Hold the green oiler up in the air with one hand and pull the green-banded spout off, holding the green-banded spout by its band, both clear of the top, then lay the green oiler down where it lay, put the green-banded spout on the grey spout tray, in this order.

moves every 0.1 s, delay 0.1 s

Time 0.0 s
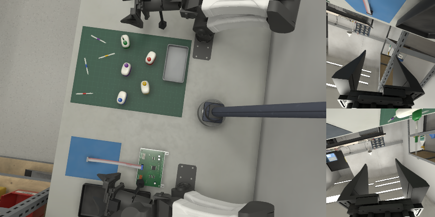C587 R462707344402521503497499400075 L444709197404521520481507402075

hold
R500501500498500498500
R499502500496501496495
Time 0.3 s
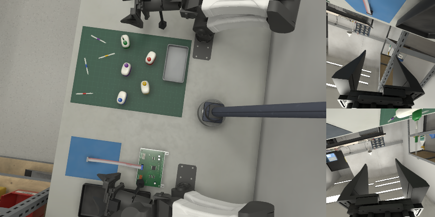C587 R462707344402521503497499400075 L444709197404521520481507402075

R498502499492502492500
R497501499489502489496
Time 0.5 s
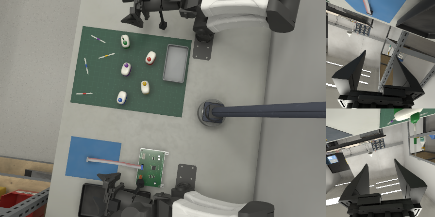C587 R462709344404527502496495400070 L444709197404521520481507402075

R497500499487503487500
R498500498485503486496
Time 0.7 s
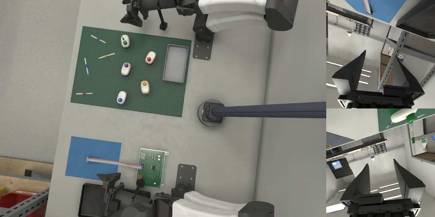C587 R462709344406535502494488401066 L444709197404521520481507402075

R498501498485504485500
R498502498484504485500
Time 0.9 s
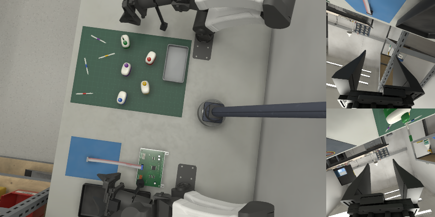C587 R462709343409541500491481402062 L444709197404521520481507402075

R498502498485504485500
R499502498485504485500
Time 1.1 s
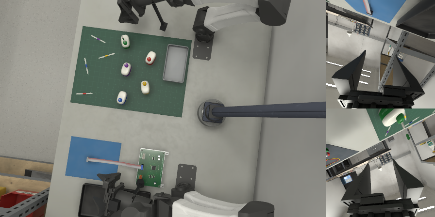C587 R461710343414550498486473405062 L444709197404521520481507402075

R499502498485505485500 L500498504501501498500
R499502498485506485497 L499495510503503496500
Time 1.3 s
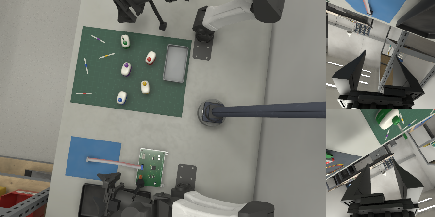C587 R461711343419559496481467408062 L444709197404521520481507402075

R500502497485506485500 L499491517506506493500
R500501497485506485500 L500488525509508490500
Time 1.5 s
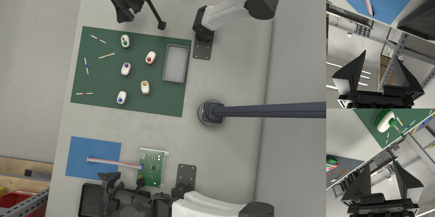C587 R461712342425566493474461412062 L444709199406524522480510403075

R500501497485507485500 L501487530511509488500
R499501497485508485500 L500488533512510487500
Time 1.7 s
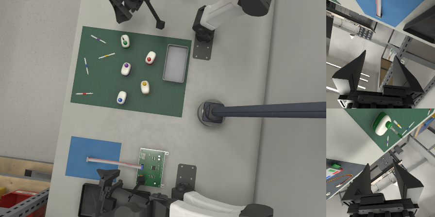C587 R462713342432572490466456417062 L444707203409529528476517405075

R499501497486508485500 L500490532512510486500
R499501497486508485500 L500493532511510486500
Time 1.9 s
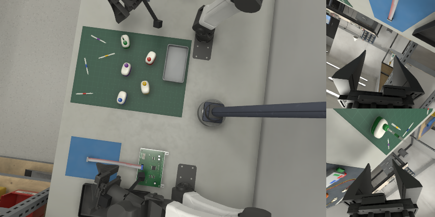C587 R462713341440579485456452424059 L443705210414535538471529409075

R499501497486508485500 L501494533511510485500
R499501497486508484500 L503494534511510485500
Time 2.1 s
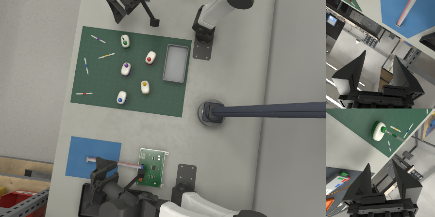C587 R462714340447583481447451430059 L443705216420540546469538413075

R500501497487509484500 L504494533511509484500
R499501497487509485500 L504494532511509484500
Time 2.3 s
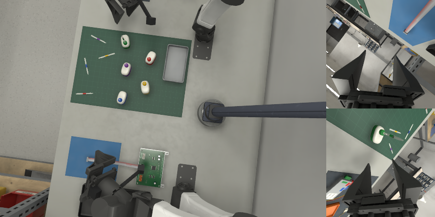C587 R462714340453586478441452435059 L444704220425543551468545416075

R499501498487510485500 L504495532510508483500
R498501498487510484500 L505495532510508483500
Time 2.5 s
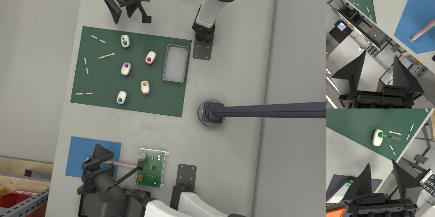C587 R462715339461588474433453442059 L444703226433546558469553421075

R498501498488510484500 L506495533509508483500
R498501498488510484500 L506494532509507482493
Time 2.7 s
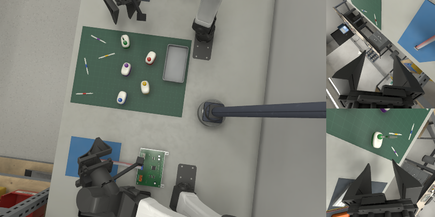C587 R462715339468590470425457450059 L445703232441549564472561426075

R499500499488510484500 L506494532508507481500
R499500499488511484500 L506494531508507481485
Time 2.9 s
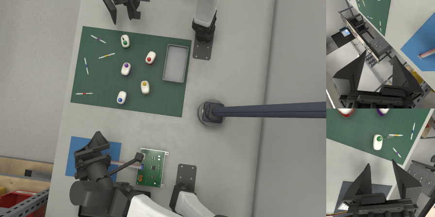C587 R462716338478591464416463459059 L446702239451552570477570432068

R498500499489511484500 L506495530507507481500
R497501499489511484500 L507495530507506481489
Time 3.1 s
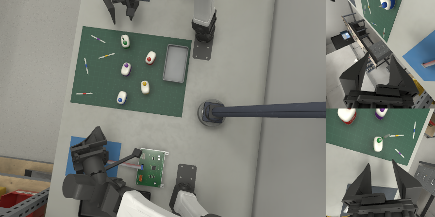C587 R462716338483590460412468465059 L447701243458554573481574435058

R497501499489511483500 L507494531506506480500
R497502498489511483500 L507493530506506480491
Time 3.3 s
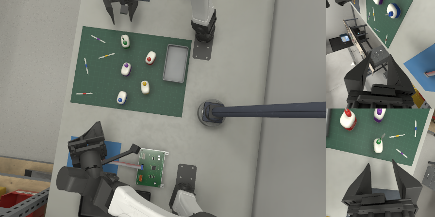C587 R462716338490589456407476473059 L448701248467555577488578439047

R497503497490510484500 L506493529505506481500
R497505495490509484500 L507494527505506481496
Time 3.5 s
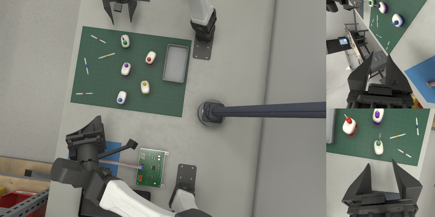C587 R462717337496587451403485480059 L449700253477556580496581442038

R499510492491506485500 L507496524504505483500
R501516487493502488500 L506497519503504487500
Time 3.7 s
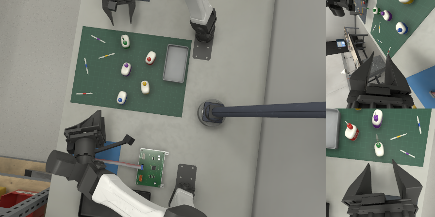C587 R462718336502584446401493485059 L450699258486555582503583444034

R502515488496499493500 L504498512502502492500
R501509490 L502498507
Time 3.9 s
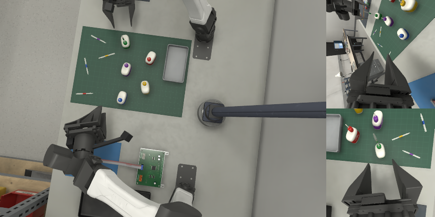C587 R462721334508582443401500485059 L451699261491555583508583446034

hold
hold
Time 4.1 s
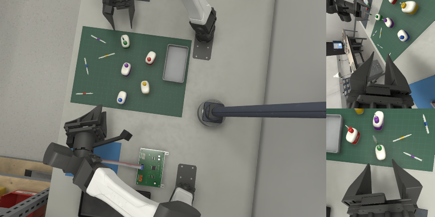C587 R462721333509582443401500485059 L451699261491555583509583446034

R501505496
R501508492498500498500
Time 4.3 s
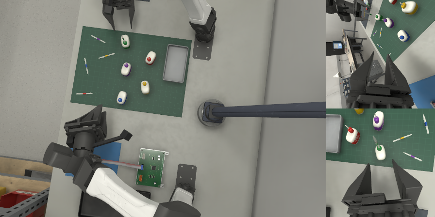C587 R462722333509582443401500485059 L451699261491555583509583446034

R501512486
R501518480498500498500
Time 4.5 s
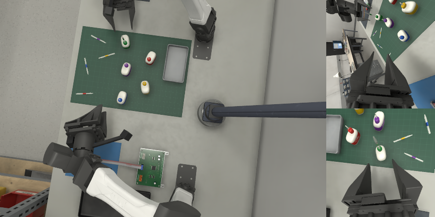C587 R462723332510582443401500484059 L451699261491555583509583446034

R502522478498500498500
R503523479
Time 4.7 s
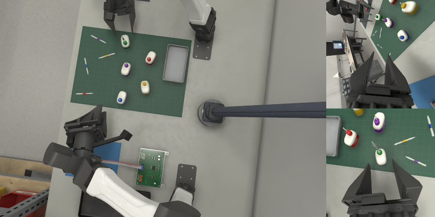C587 R463726329510581443401501484059 L451699261491555583509583446034

R503521482
R503519485
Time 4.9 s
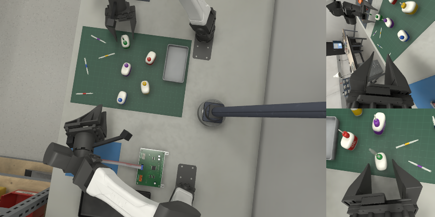C587 R463730325510581442401501484059 L451699261491555583509583446034

R503515489
R502510492
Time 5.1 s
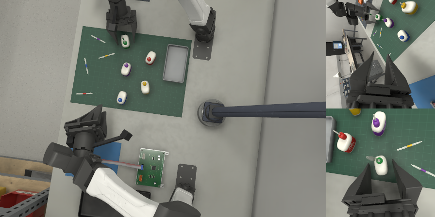C587 R464733323510581442401501484059 L451699261491555583509583446034

hold
hold
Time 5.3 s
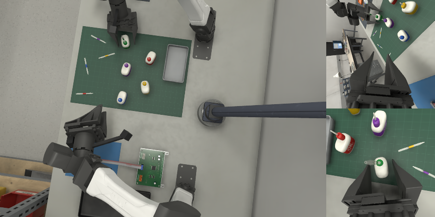C587 R464734322510581442401501484059 L451699261491555583509583446034

R501503497
R501503497498500498460
R501503497498500498460
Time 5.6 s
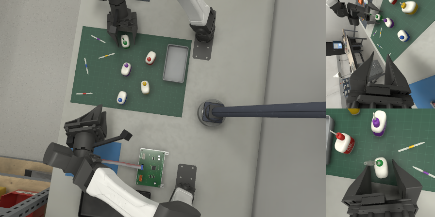C587 R464734322510581442401501484059 L451699261491555583509583446034

R501503497499500499460
R500501497499500500470
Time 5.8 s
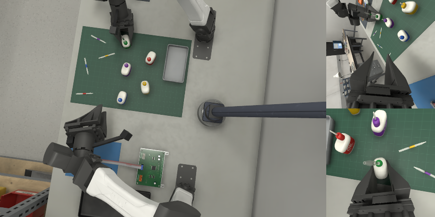C587 R464734322511581442401502484030 L451699261491555583509583446034

R500499498499501500500 L501498504501501498500
R499491499499503503500 L502498506501502496500
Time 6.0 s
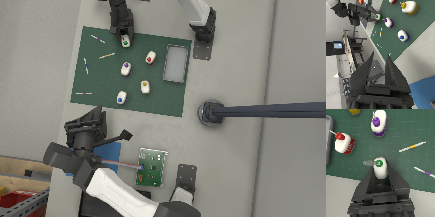C587 R464734322511581442401502484029 L451699261492555583510583446034

R498481500499505506500 L504498510501502492500
R497467500498508510500 L505496517501502487500
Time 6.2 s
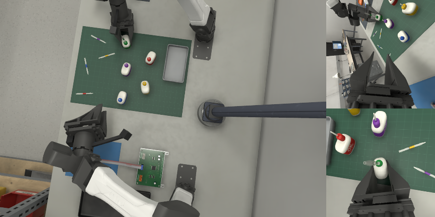C587 R464733322509581442401501485029 L451699262493555583511583446034

R495459499497511512500 L506494523501503483500
R496460496496512514500 L506493526501504481500
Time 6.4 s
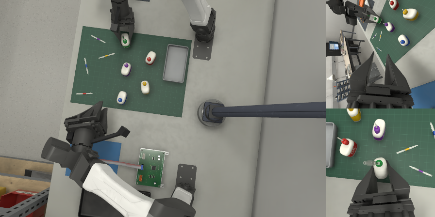C587 R463725322499580440401492492029 L452698266501555584519582446034

R497466491496513514500 L507494527501505480500
R499473485495513514500 L508493527501504479500
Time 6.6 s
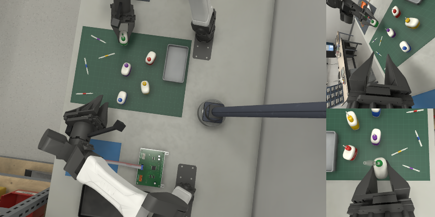C587 R462719321487578439401483499029 L453697271509554584528579446034

R500478482495513514500 L508493527500504479500
R501482481495512514500 L508492527500504478500
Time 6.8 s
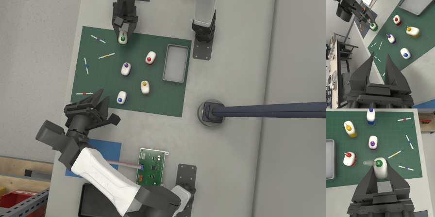C587 R462716319478576439403477506029 L454696275516552584534577446034

R501484480495511514500 L507492528499504479500
R500486482496512514500 L508493527498504479500
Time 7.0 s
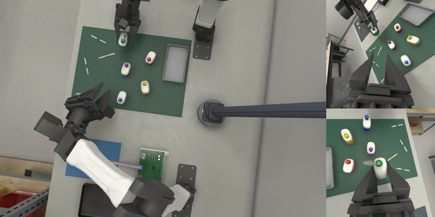C587 R462713316466572439406468514029 L455695279524550583543572445034

R500488484497512513500 L509493527498504479500
R501491489497509510500 L509493526497504478500
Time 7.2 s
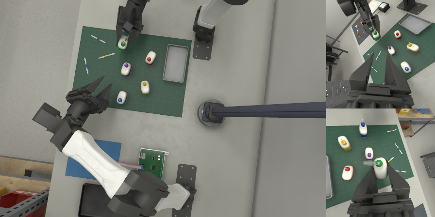C587 R462710313455567441411461523029 L456693284532547582550565443034

R501494493498506507500 L508493526497504478500
L508493526496504479500
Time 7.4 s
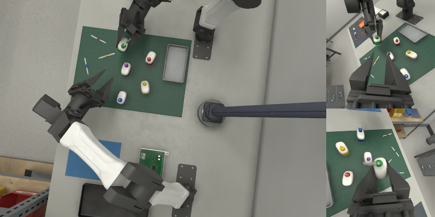C587 R462708311447562442415455529029 L458692290542543580558555440034

L510494526496504479500
R500500499500501500500 L513497530496504482500
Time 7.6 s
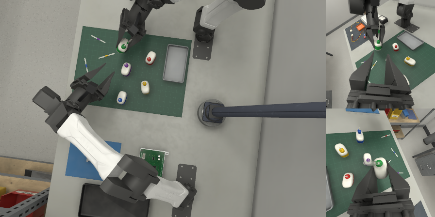C587 R462708310446562442416454529029 L460690295549540578563546437034

L516500533497503485500
L518502529
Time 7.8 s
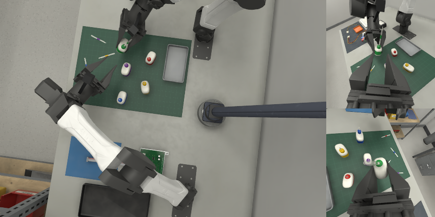C587 R462708310446562442416455530029 L461690299552537577565540436034

R501501500500501501500 L516502520499501496500
L511504511
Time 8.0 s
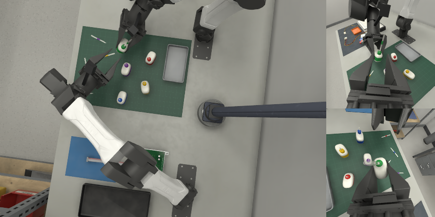C587 R462708310446562442416455530029 L464690304554536576566537435034

R500500499 L507503504499500499500
hold
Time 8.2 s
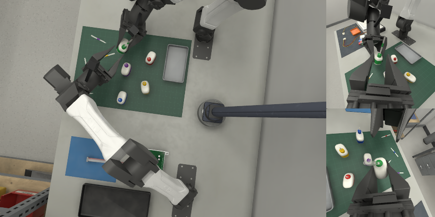C587 R462708310446561443416455530029 L466691306555535576567536435034

hold
L506495504503501500500
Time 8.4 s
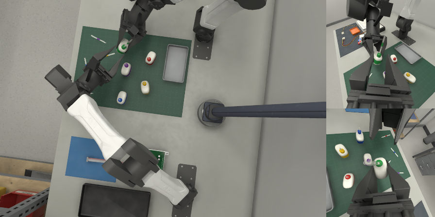C587 R462708310446561442416455530029 L466691306555535576567535435034

L511492507505502500500
L516491510506502499500
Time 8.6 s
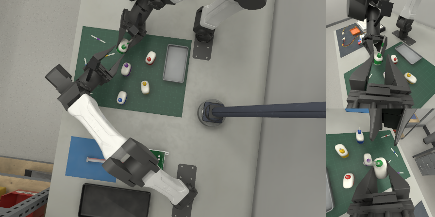C587 R462708310446561442416455530029 L467692307556534576567537435034

L518491510506502499500
L516493510505502500500
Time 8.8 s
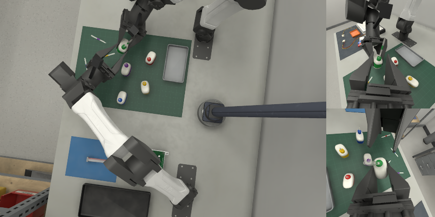C587 R462708310446561442416455530029 L470692310556531576566538436034

L512495509503501501500
L509498508
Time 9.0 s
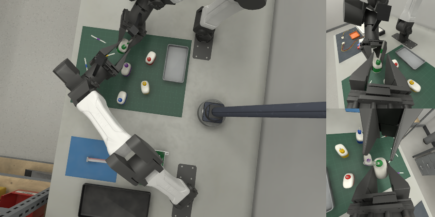C587 R462708310446561442416455530029 L471692312557530577566539436034

L507502507500500500500
L506502505
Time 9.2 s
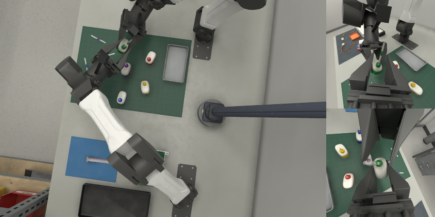C587 R462708310446561442416455530029 L472692313557530577566539436034

hold
L502502501
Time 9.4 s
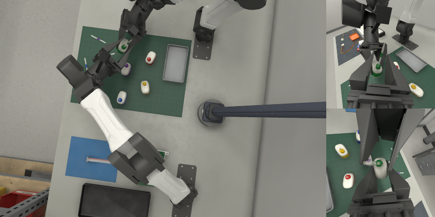C587 R462708310446561442416455530029 L473692313557530577566539436034

hold
L501501501499500500466
hold
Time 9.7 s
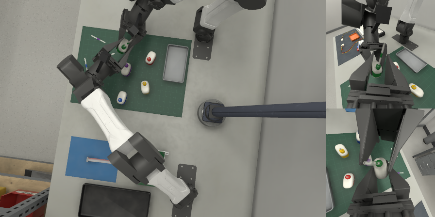C587 R462708310446561442416455530029 L473692313557530577566539436034

L501501501
L501501501
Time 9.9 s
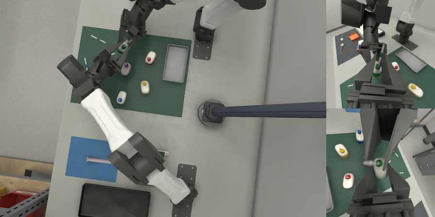C587 R462708310446561442416455530029 L473692313557530576566539435005

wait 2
R500501500 L501500501
R500506500501501499500 L503495500501501500500
R500511500501501497500 L506489499503502500500
R500514501501501496500 L507485499504503500500
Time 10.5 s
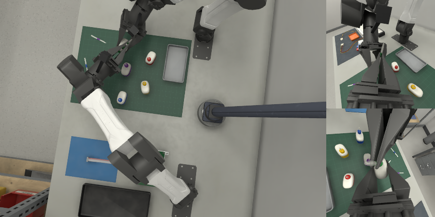C587 R462709310446561443416454530029 L473692313557530576566539435004

R499516501502502496500 L509481499505503500500
R499518502 L512478499506504500500
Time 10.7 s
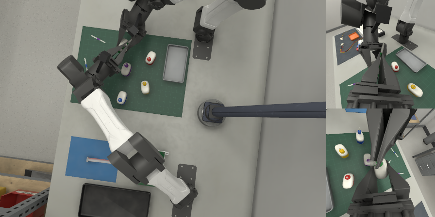C587 R462709310446561442416455530029 L473692313557530576566538436004

R500519504503503495500 L514474499507505500500
R500519504 L516470498
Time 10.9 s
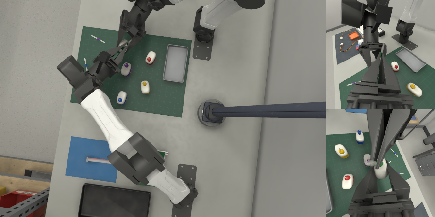C587 R462709310446561442416455530029 L473693313557530577567538436004

R500519505504504495500 L517468498508506500500
R496516506505504496500 L519467497
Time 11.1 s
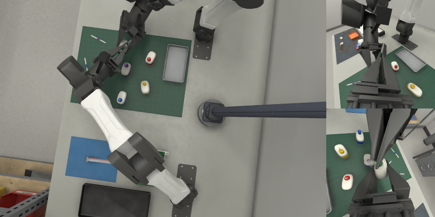C587 R462710310446561442416455530029 L473693313557530577567537436004

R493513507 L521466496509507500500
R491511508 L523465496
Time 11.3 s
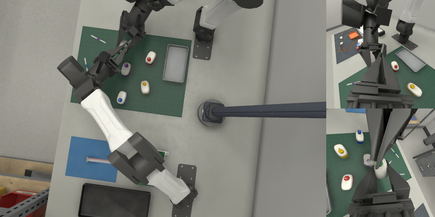C587 R462710309446561442416455530029 L473693313557530577567537436004

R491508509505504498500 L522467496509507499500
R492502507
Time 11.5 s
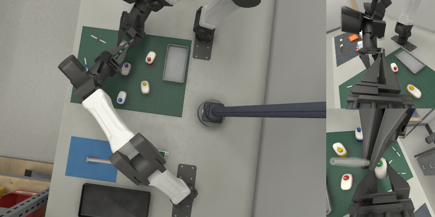C587 R461713310448564443415458531029 L477688313559527576564541435005

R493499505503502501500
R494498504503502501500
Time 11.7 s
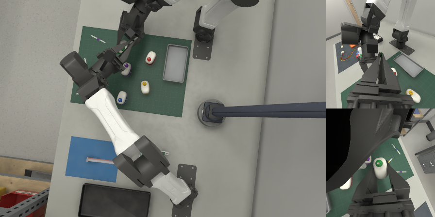C587 R461714311447564444415457531029 L479684313561525575563543435005

hold
hold
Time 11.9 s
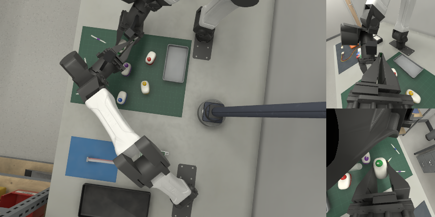C587 R460714311447565446415457531029 L478684313561525575563543435004

L496500494500501500500
R497498501 L490503490500501502500
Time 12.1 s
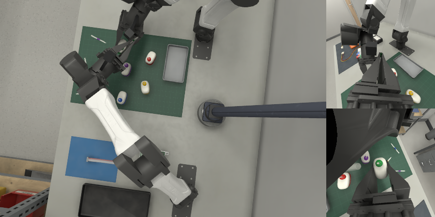C587 R460714312447565446415457531029 L478684313561525575563543435004

R498501502500498498500 L484504486500502507500
R500503504500496495500 L482505484501502511500
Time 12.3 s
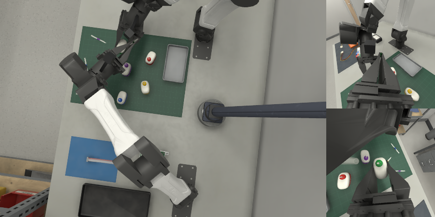C587 R460714311447565446415457531029 L477685311561526575562543435004

R502505506500492492500 L496504489501504515500
R503506510501489490500 L513504497501505516500
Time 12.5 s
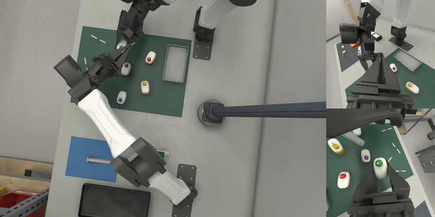C587 R460715312450567445413459529029 L475685308560529574558548434004

R502508514502487487500 L518509504501506516500
R502510516503486486500 L519513507500506516500
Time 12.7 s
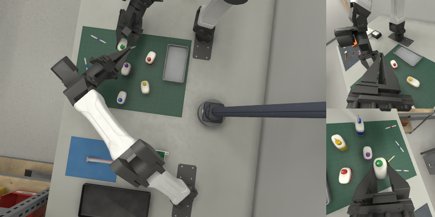C587 R461717314461572443408467521029 L477687307560536572549555432004

R503510515503486486500 L517512507500507516500
R504511514503486486500 L515511508500507516500
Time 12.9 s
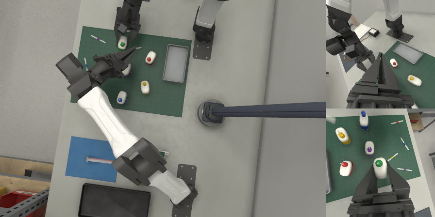C587 R461718316470575441405473514029 L480689308559540570543558430004

R504513513502486486500 L513511507500507516500
R503515513502486486500 L512512506500507516500
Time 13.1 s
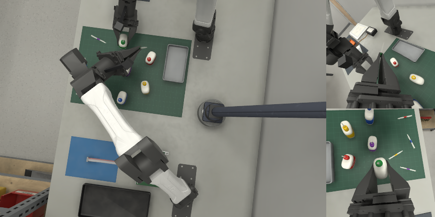C587 R462720319482578441402482505029 L483690309558546567533562429004

R503521509502486487500 L512514505499508515500
R502526505503487489500 L512514504499508515500
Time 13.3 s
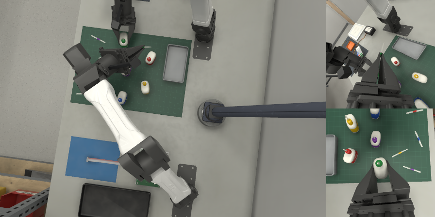C587 R463722320495580440401491496029 L485691310556551565524565428004

R501527503503491494500 L512513504499508514500
R500524501502494497500 L510511504499507513500
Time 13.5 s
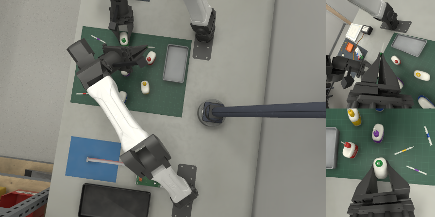C587 R463727322506581441401498488029 L487693310554557562514567427004

R502521500501496498500 L507509504500506510500
R504519499500497498500 L505506503500504507500
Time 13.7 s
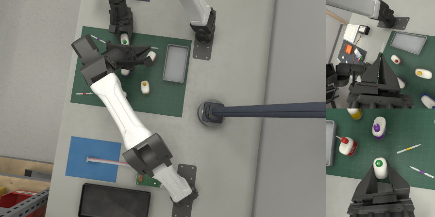C587 R464731322510581443401501484029 L490694311552561560505568427004

R504514499
R504509499500499499500 L501505501499501502500
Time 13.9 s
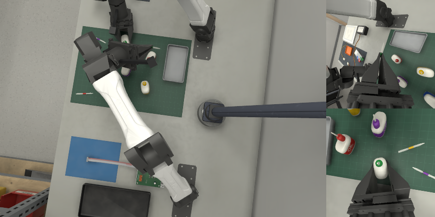C587 R464734322511581443401501483029 L491695311550563559499568427004

hold
hold
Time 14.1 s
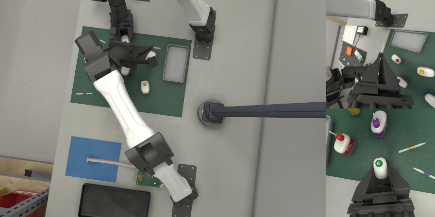C587 R464734322511581442401501483029 L491695311550564559499568427004

R504508499501499498531
hold
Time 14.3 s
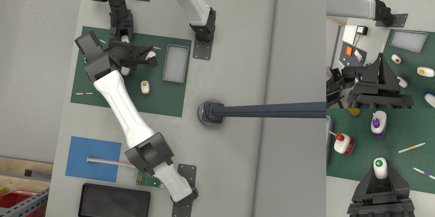C587 R464734322511581442401501483031 L491695311550564559499568427004

hold
hold
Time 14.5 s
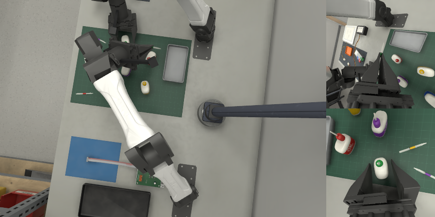C587 R464734322512581442401502483060 L491695311550564559499568427004

R501506501501499500500
R498497507501499501500 L503506501499502503500
R494485515501500503500 L505509501499505506500
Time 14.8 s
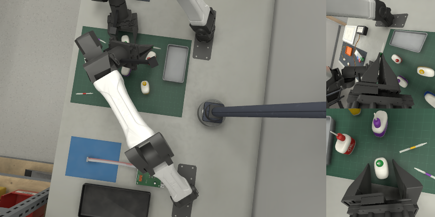C587 R464734322512581442401502483060 L491695311550564559499568427004

R493470525 L509511501499508510500
R493461533502501504500 L512513501499511514500
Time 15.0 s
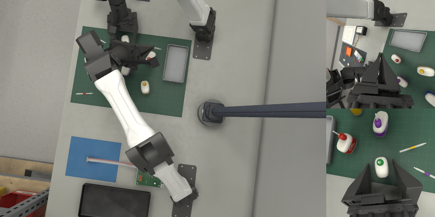C587 R464731324511581442401501483060 L492696311549566557493568427004

R494458538504503507500 L514514500499513517500
R495461538505506511500 L513514499499513518500
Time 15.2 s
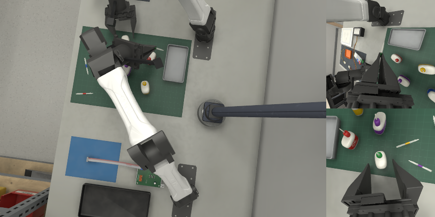C587 R462725331509581442401500484060 L494698311547571553482567428004

R496472529505506511500 L512514499499514517500
R497483518503504509500 L511514499499514517500
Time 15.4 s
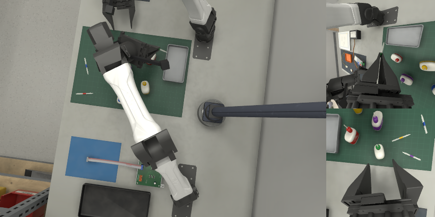C587 R461719337501583444401494489060 L497700311543576549468564430004

R498491509502502506500 L510514499499515517500
L510514498499514517500
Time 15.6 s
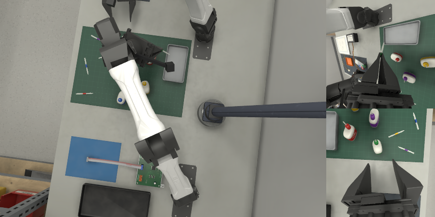C587 R461717340497584446401490491060 L499702310539580545455559433004

L510515499499515517500
L510515498498515516500
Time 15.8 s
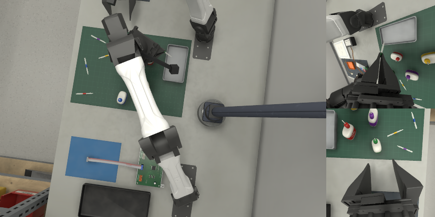C587 R461716340496584446401489491060 L500703310535583543446555436004

L509513499498516516500
L509511498499516516500
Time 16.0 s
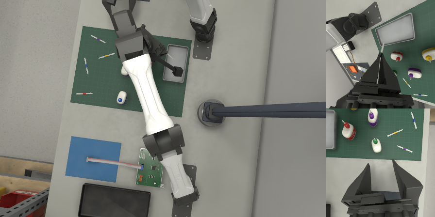C587 R461717340496584446401489491060 L502705310531587539435549442004

L508512498499516516500
L508513497498516516500
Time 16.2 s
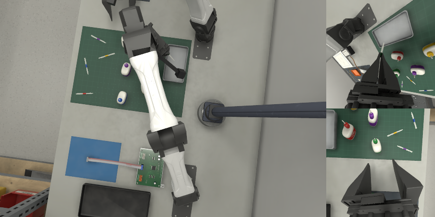C587 R461717340496584446401489491060 L504707310524591535423540450004

L508511497499516516500
L509510499501516516500
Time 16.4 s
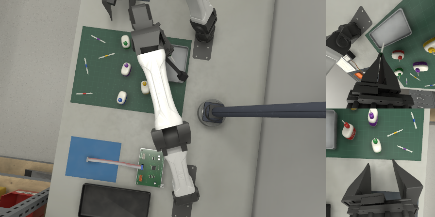C587 R461717340496584446401489491060 L505709309518593532415531458004

L508514498500516516500
L508515497499516515500
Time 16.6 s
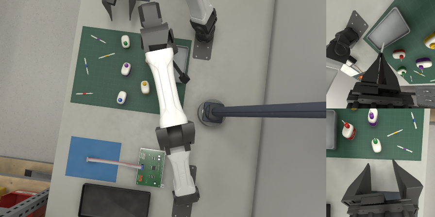C587 R461717340496584446401489491060 L507712309512595530408522467004

L507513497500516515500
L507511498501516514500
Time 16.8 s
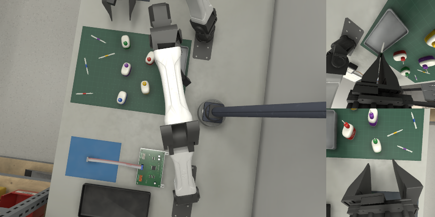C587 R461717340496584446401489491060 L508716308508596527405515474004

L506508499501513512500
L504504500501509508500
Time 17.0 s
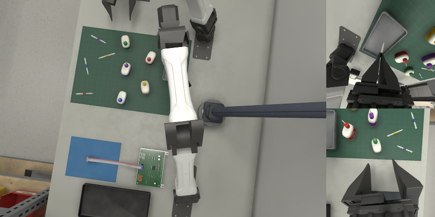C587 R461717340496584446401489491060 L510720308501597526401504486004

L502500500501505505500
hold
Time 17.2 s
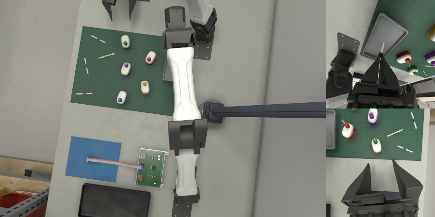C587 R461717340496584446401489491060 L510722308498597525400500491004

hold
hold
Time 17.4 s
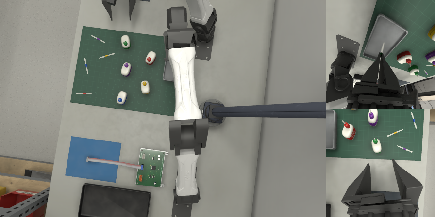C587 R461716340496584446401489491060 L510722308497597525400499491004

L499500503503502500500
L498507505503503499500
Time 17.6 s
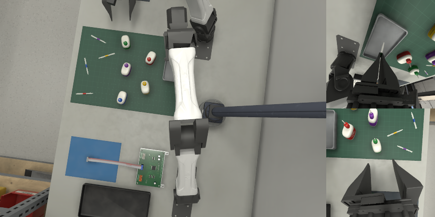C587 R461717340496584446401489491060 L510723308497597526400500492004

L499512505504504499500
L499512504504504499500
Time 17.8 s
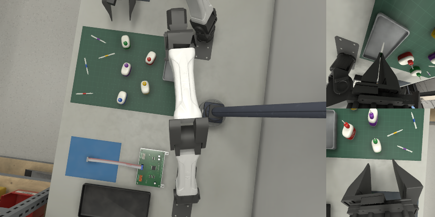C587 R461716340496584446401489491060 L510725309499596527400500494004

L498512502
L498509501
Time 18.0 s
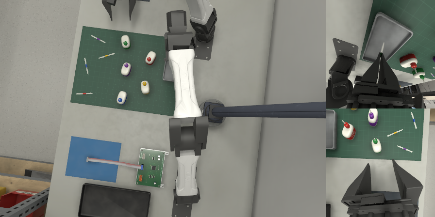C587 R461716340496584446401489491060 L510729309499596528400501496004

L498507501501501499500
L499508499
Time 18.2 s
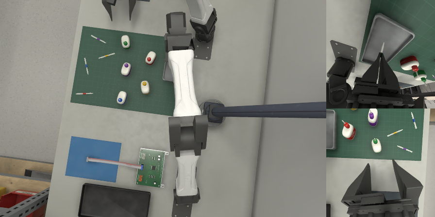C587 R461716340496584446401489491060 L510730309499596529400501496004

L499506499
hold
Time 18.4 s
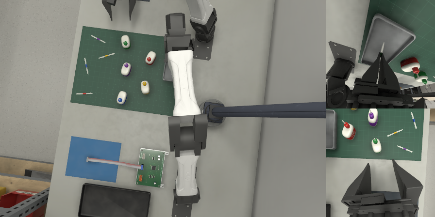C587 R461716340496584446401489491060 L510732309500596529400501496004

hold
L500503499500500499500
L500506500499500499518
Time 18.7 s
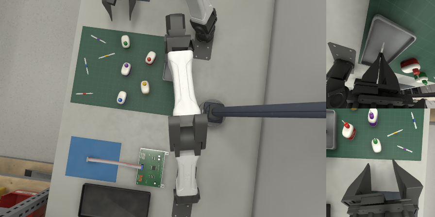C587 R461716340496584446401489491060 L510732309500596529400501496004

hold
hold
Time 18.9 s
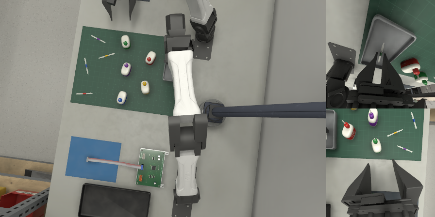C587 R461716340496584446401489491060 L510732309500596529400501496022

hold
L500504500
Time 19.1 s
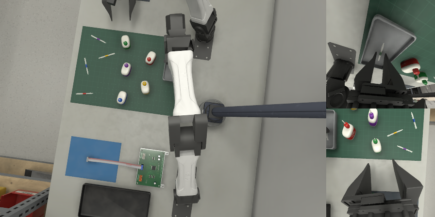C587 R461716340496584446401489491060 L510732309500596529400501496022

L500494501501500499500
L499481501
L497468499502500500500
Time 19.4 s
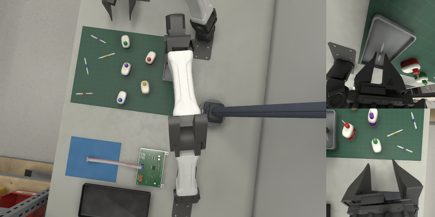C587 R461716340496584446401489491060 L510731309500596528400501496022

L494458497
L492457486501500499500
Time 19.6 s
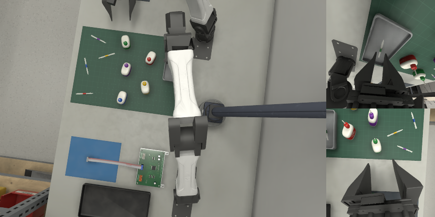C587 R461716340496584446401489491060 L510727309500596528400501496022

L490456476
L490456471
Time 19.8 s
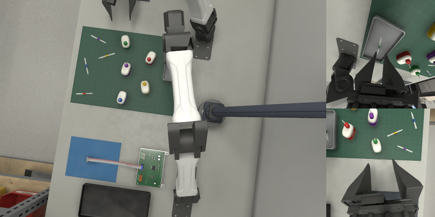C587 R461716340496584446401489491060 L508719304500596527400501496022

L491460471502501500500
L494469474
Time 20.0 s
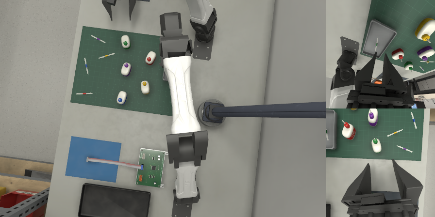C587 R461716340496584446401489491060 L506713301500596529400501496022

L496480480
L498490487
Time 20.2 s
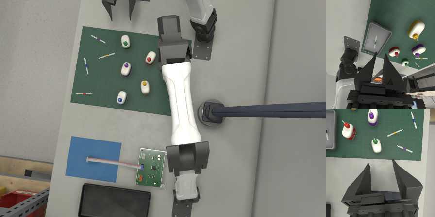C587 R461716340496584446401489491060 L505707296500596529400501496022

hold
L500496495
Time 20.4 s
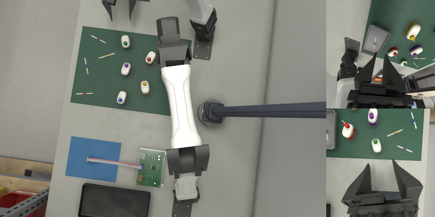C587 R461716340496584446401489491060 L505707295500596528400501496022

hold
hold
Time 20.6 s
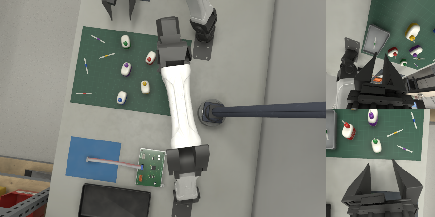C587 R461716340496584446401489491060 L505707295500596528400501496022

hold
hold
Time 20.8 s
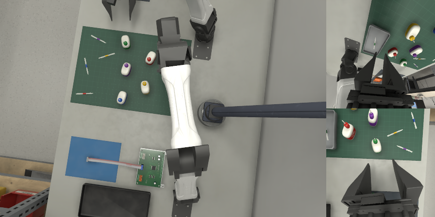C587 R461716340496584446401489491060 L505707295500596528400501496022

hold
hold
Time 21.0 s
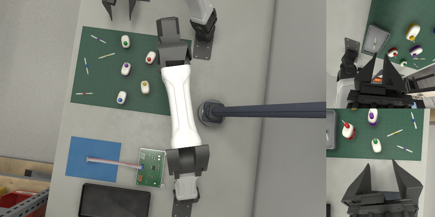C587 R461716340496584446401489491060 L505707295500596528400501496022

hold
hold
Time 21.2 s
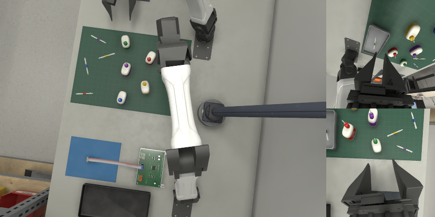C587 R461716340496584446401489491060 L505707295500596528400501496022

done
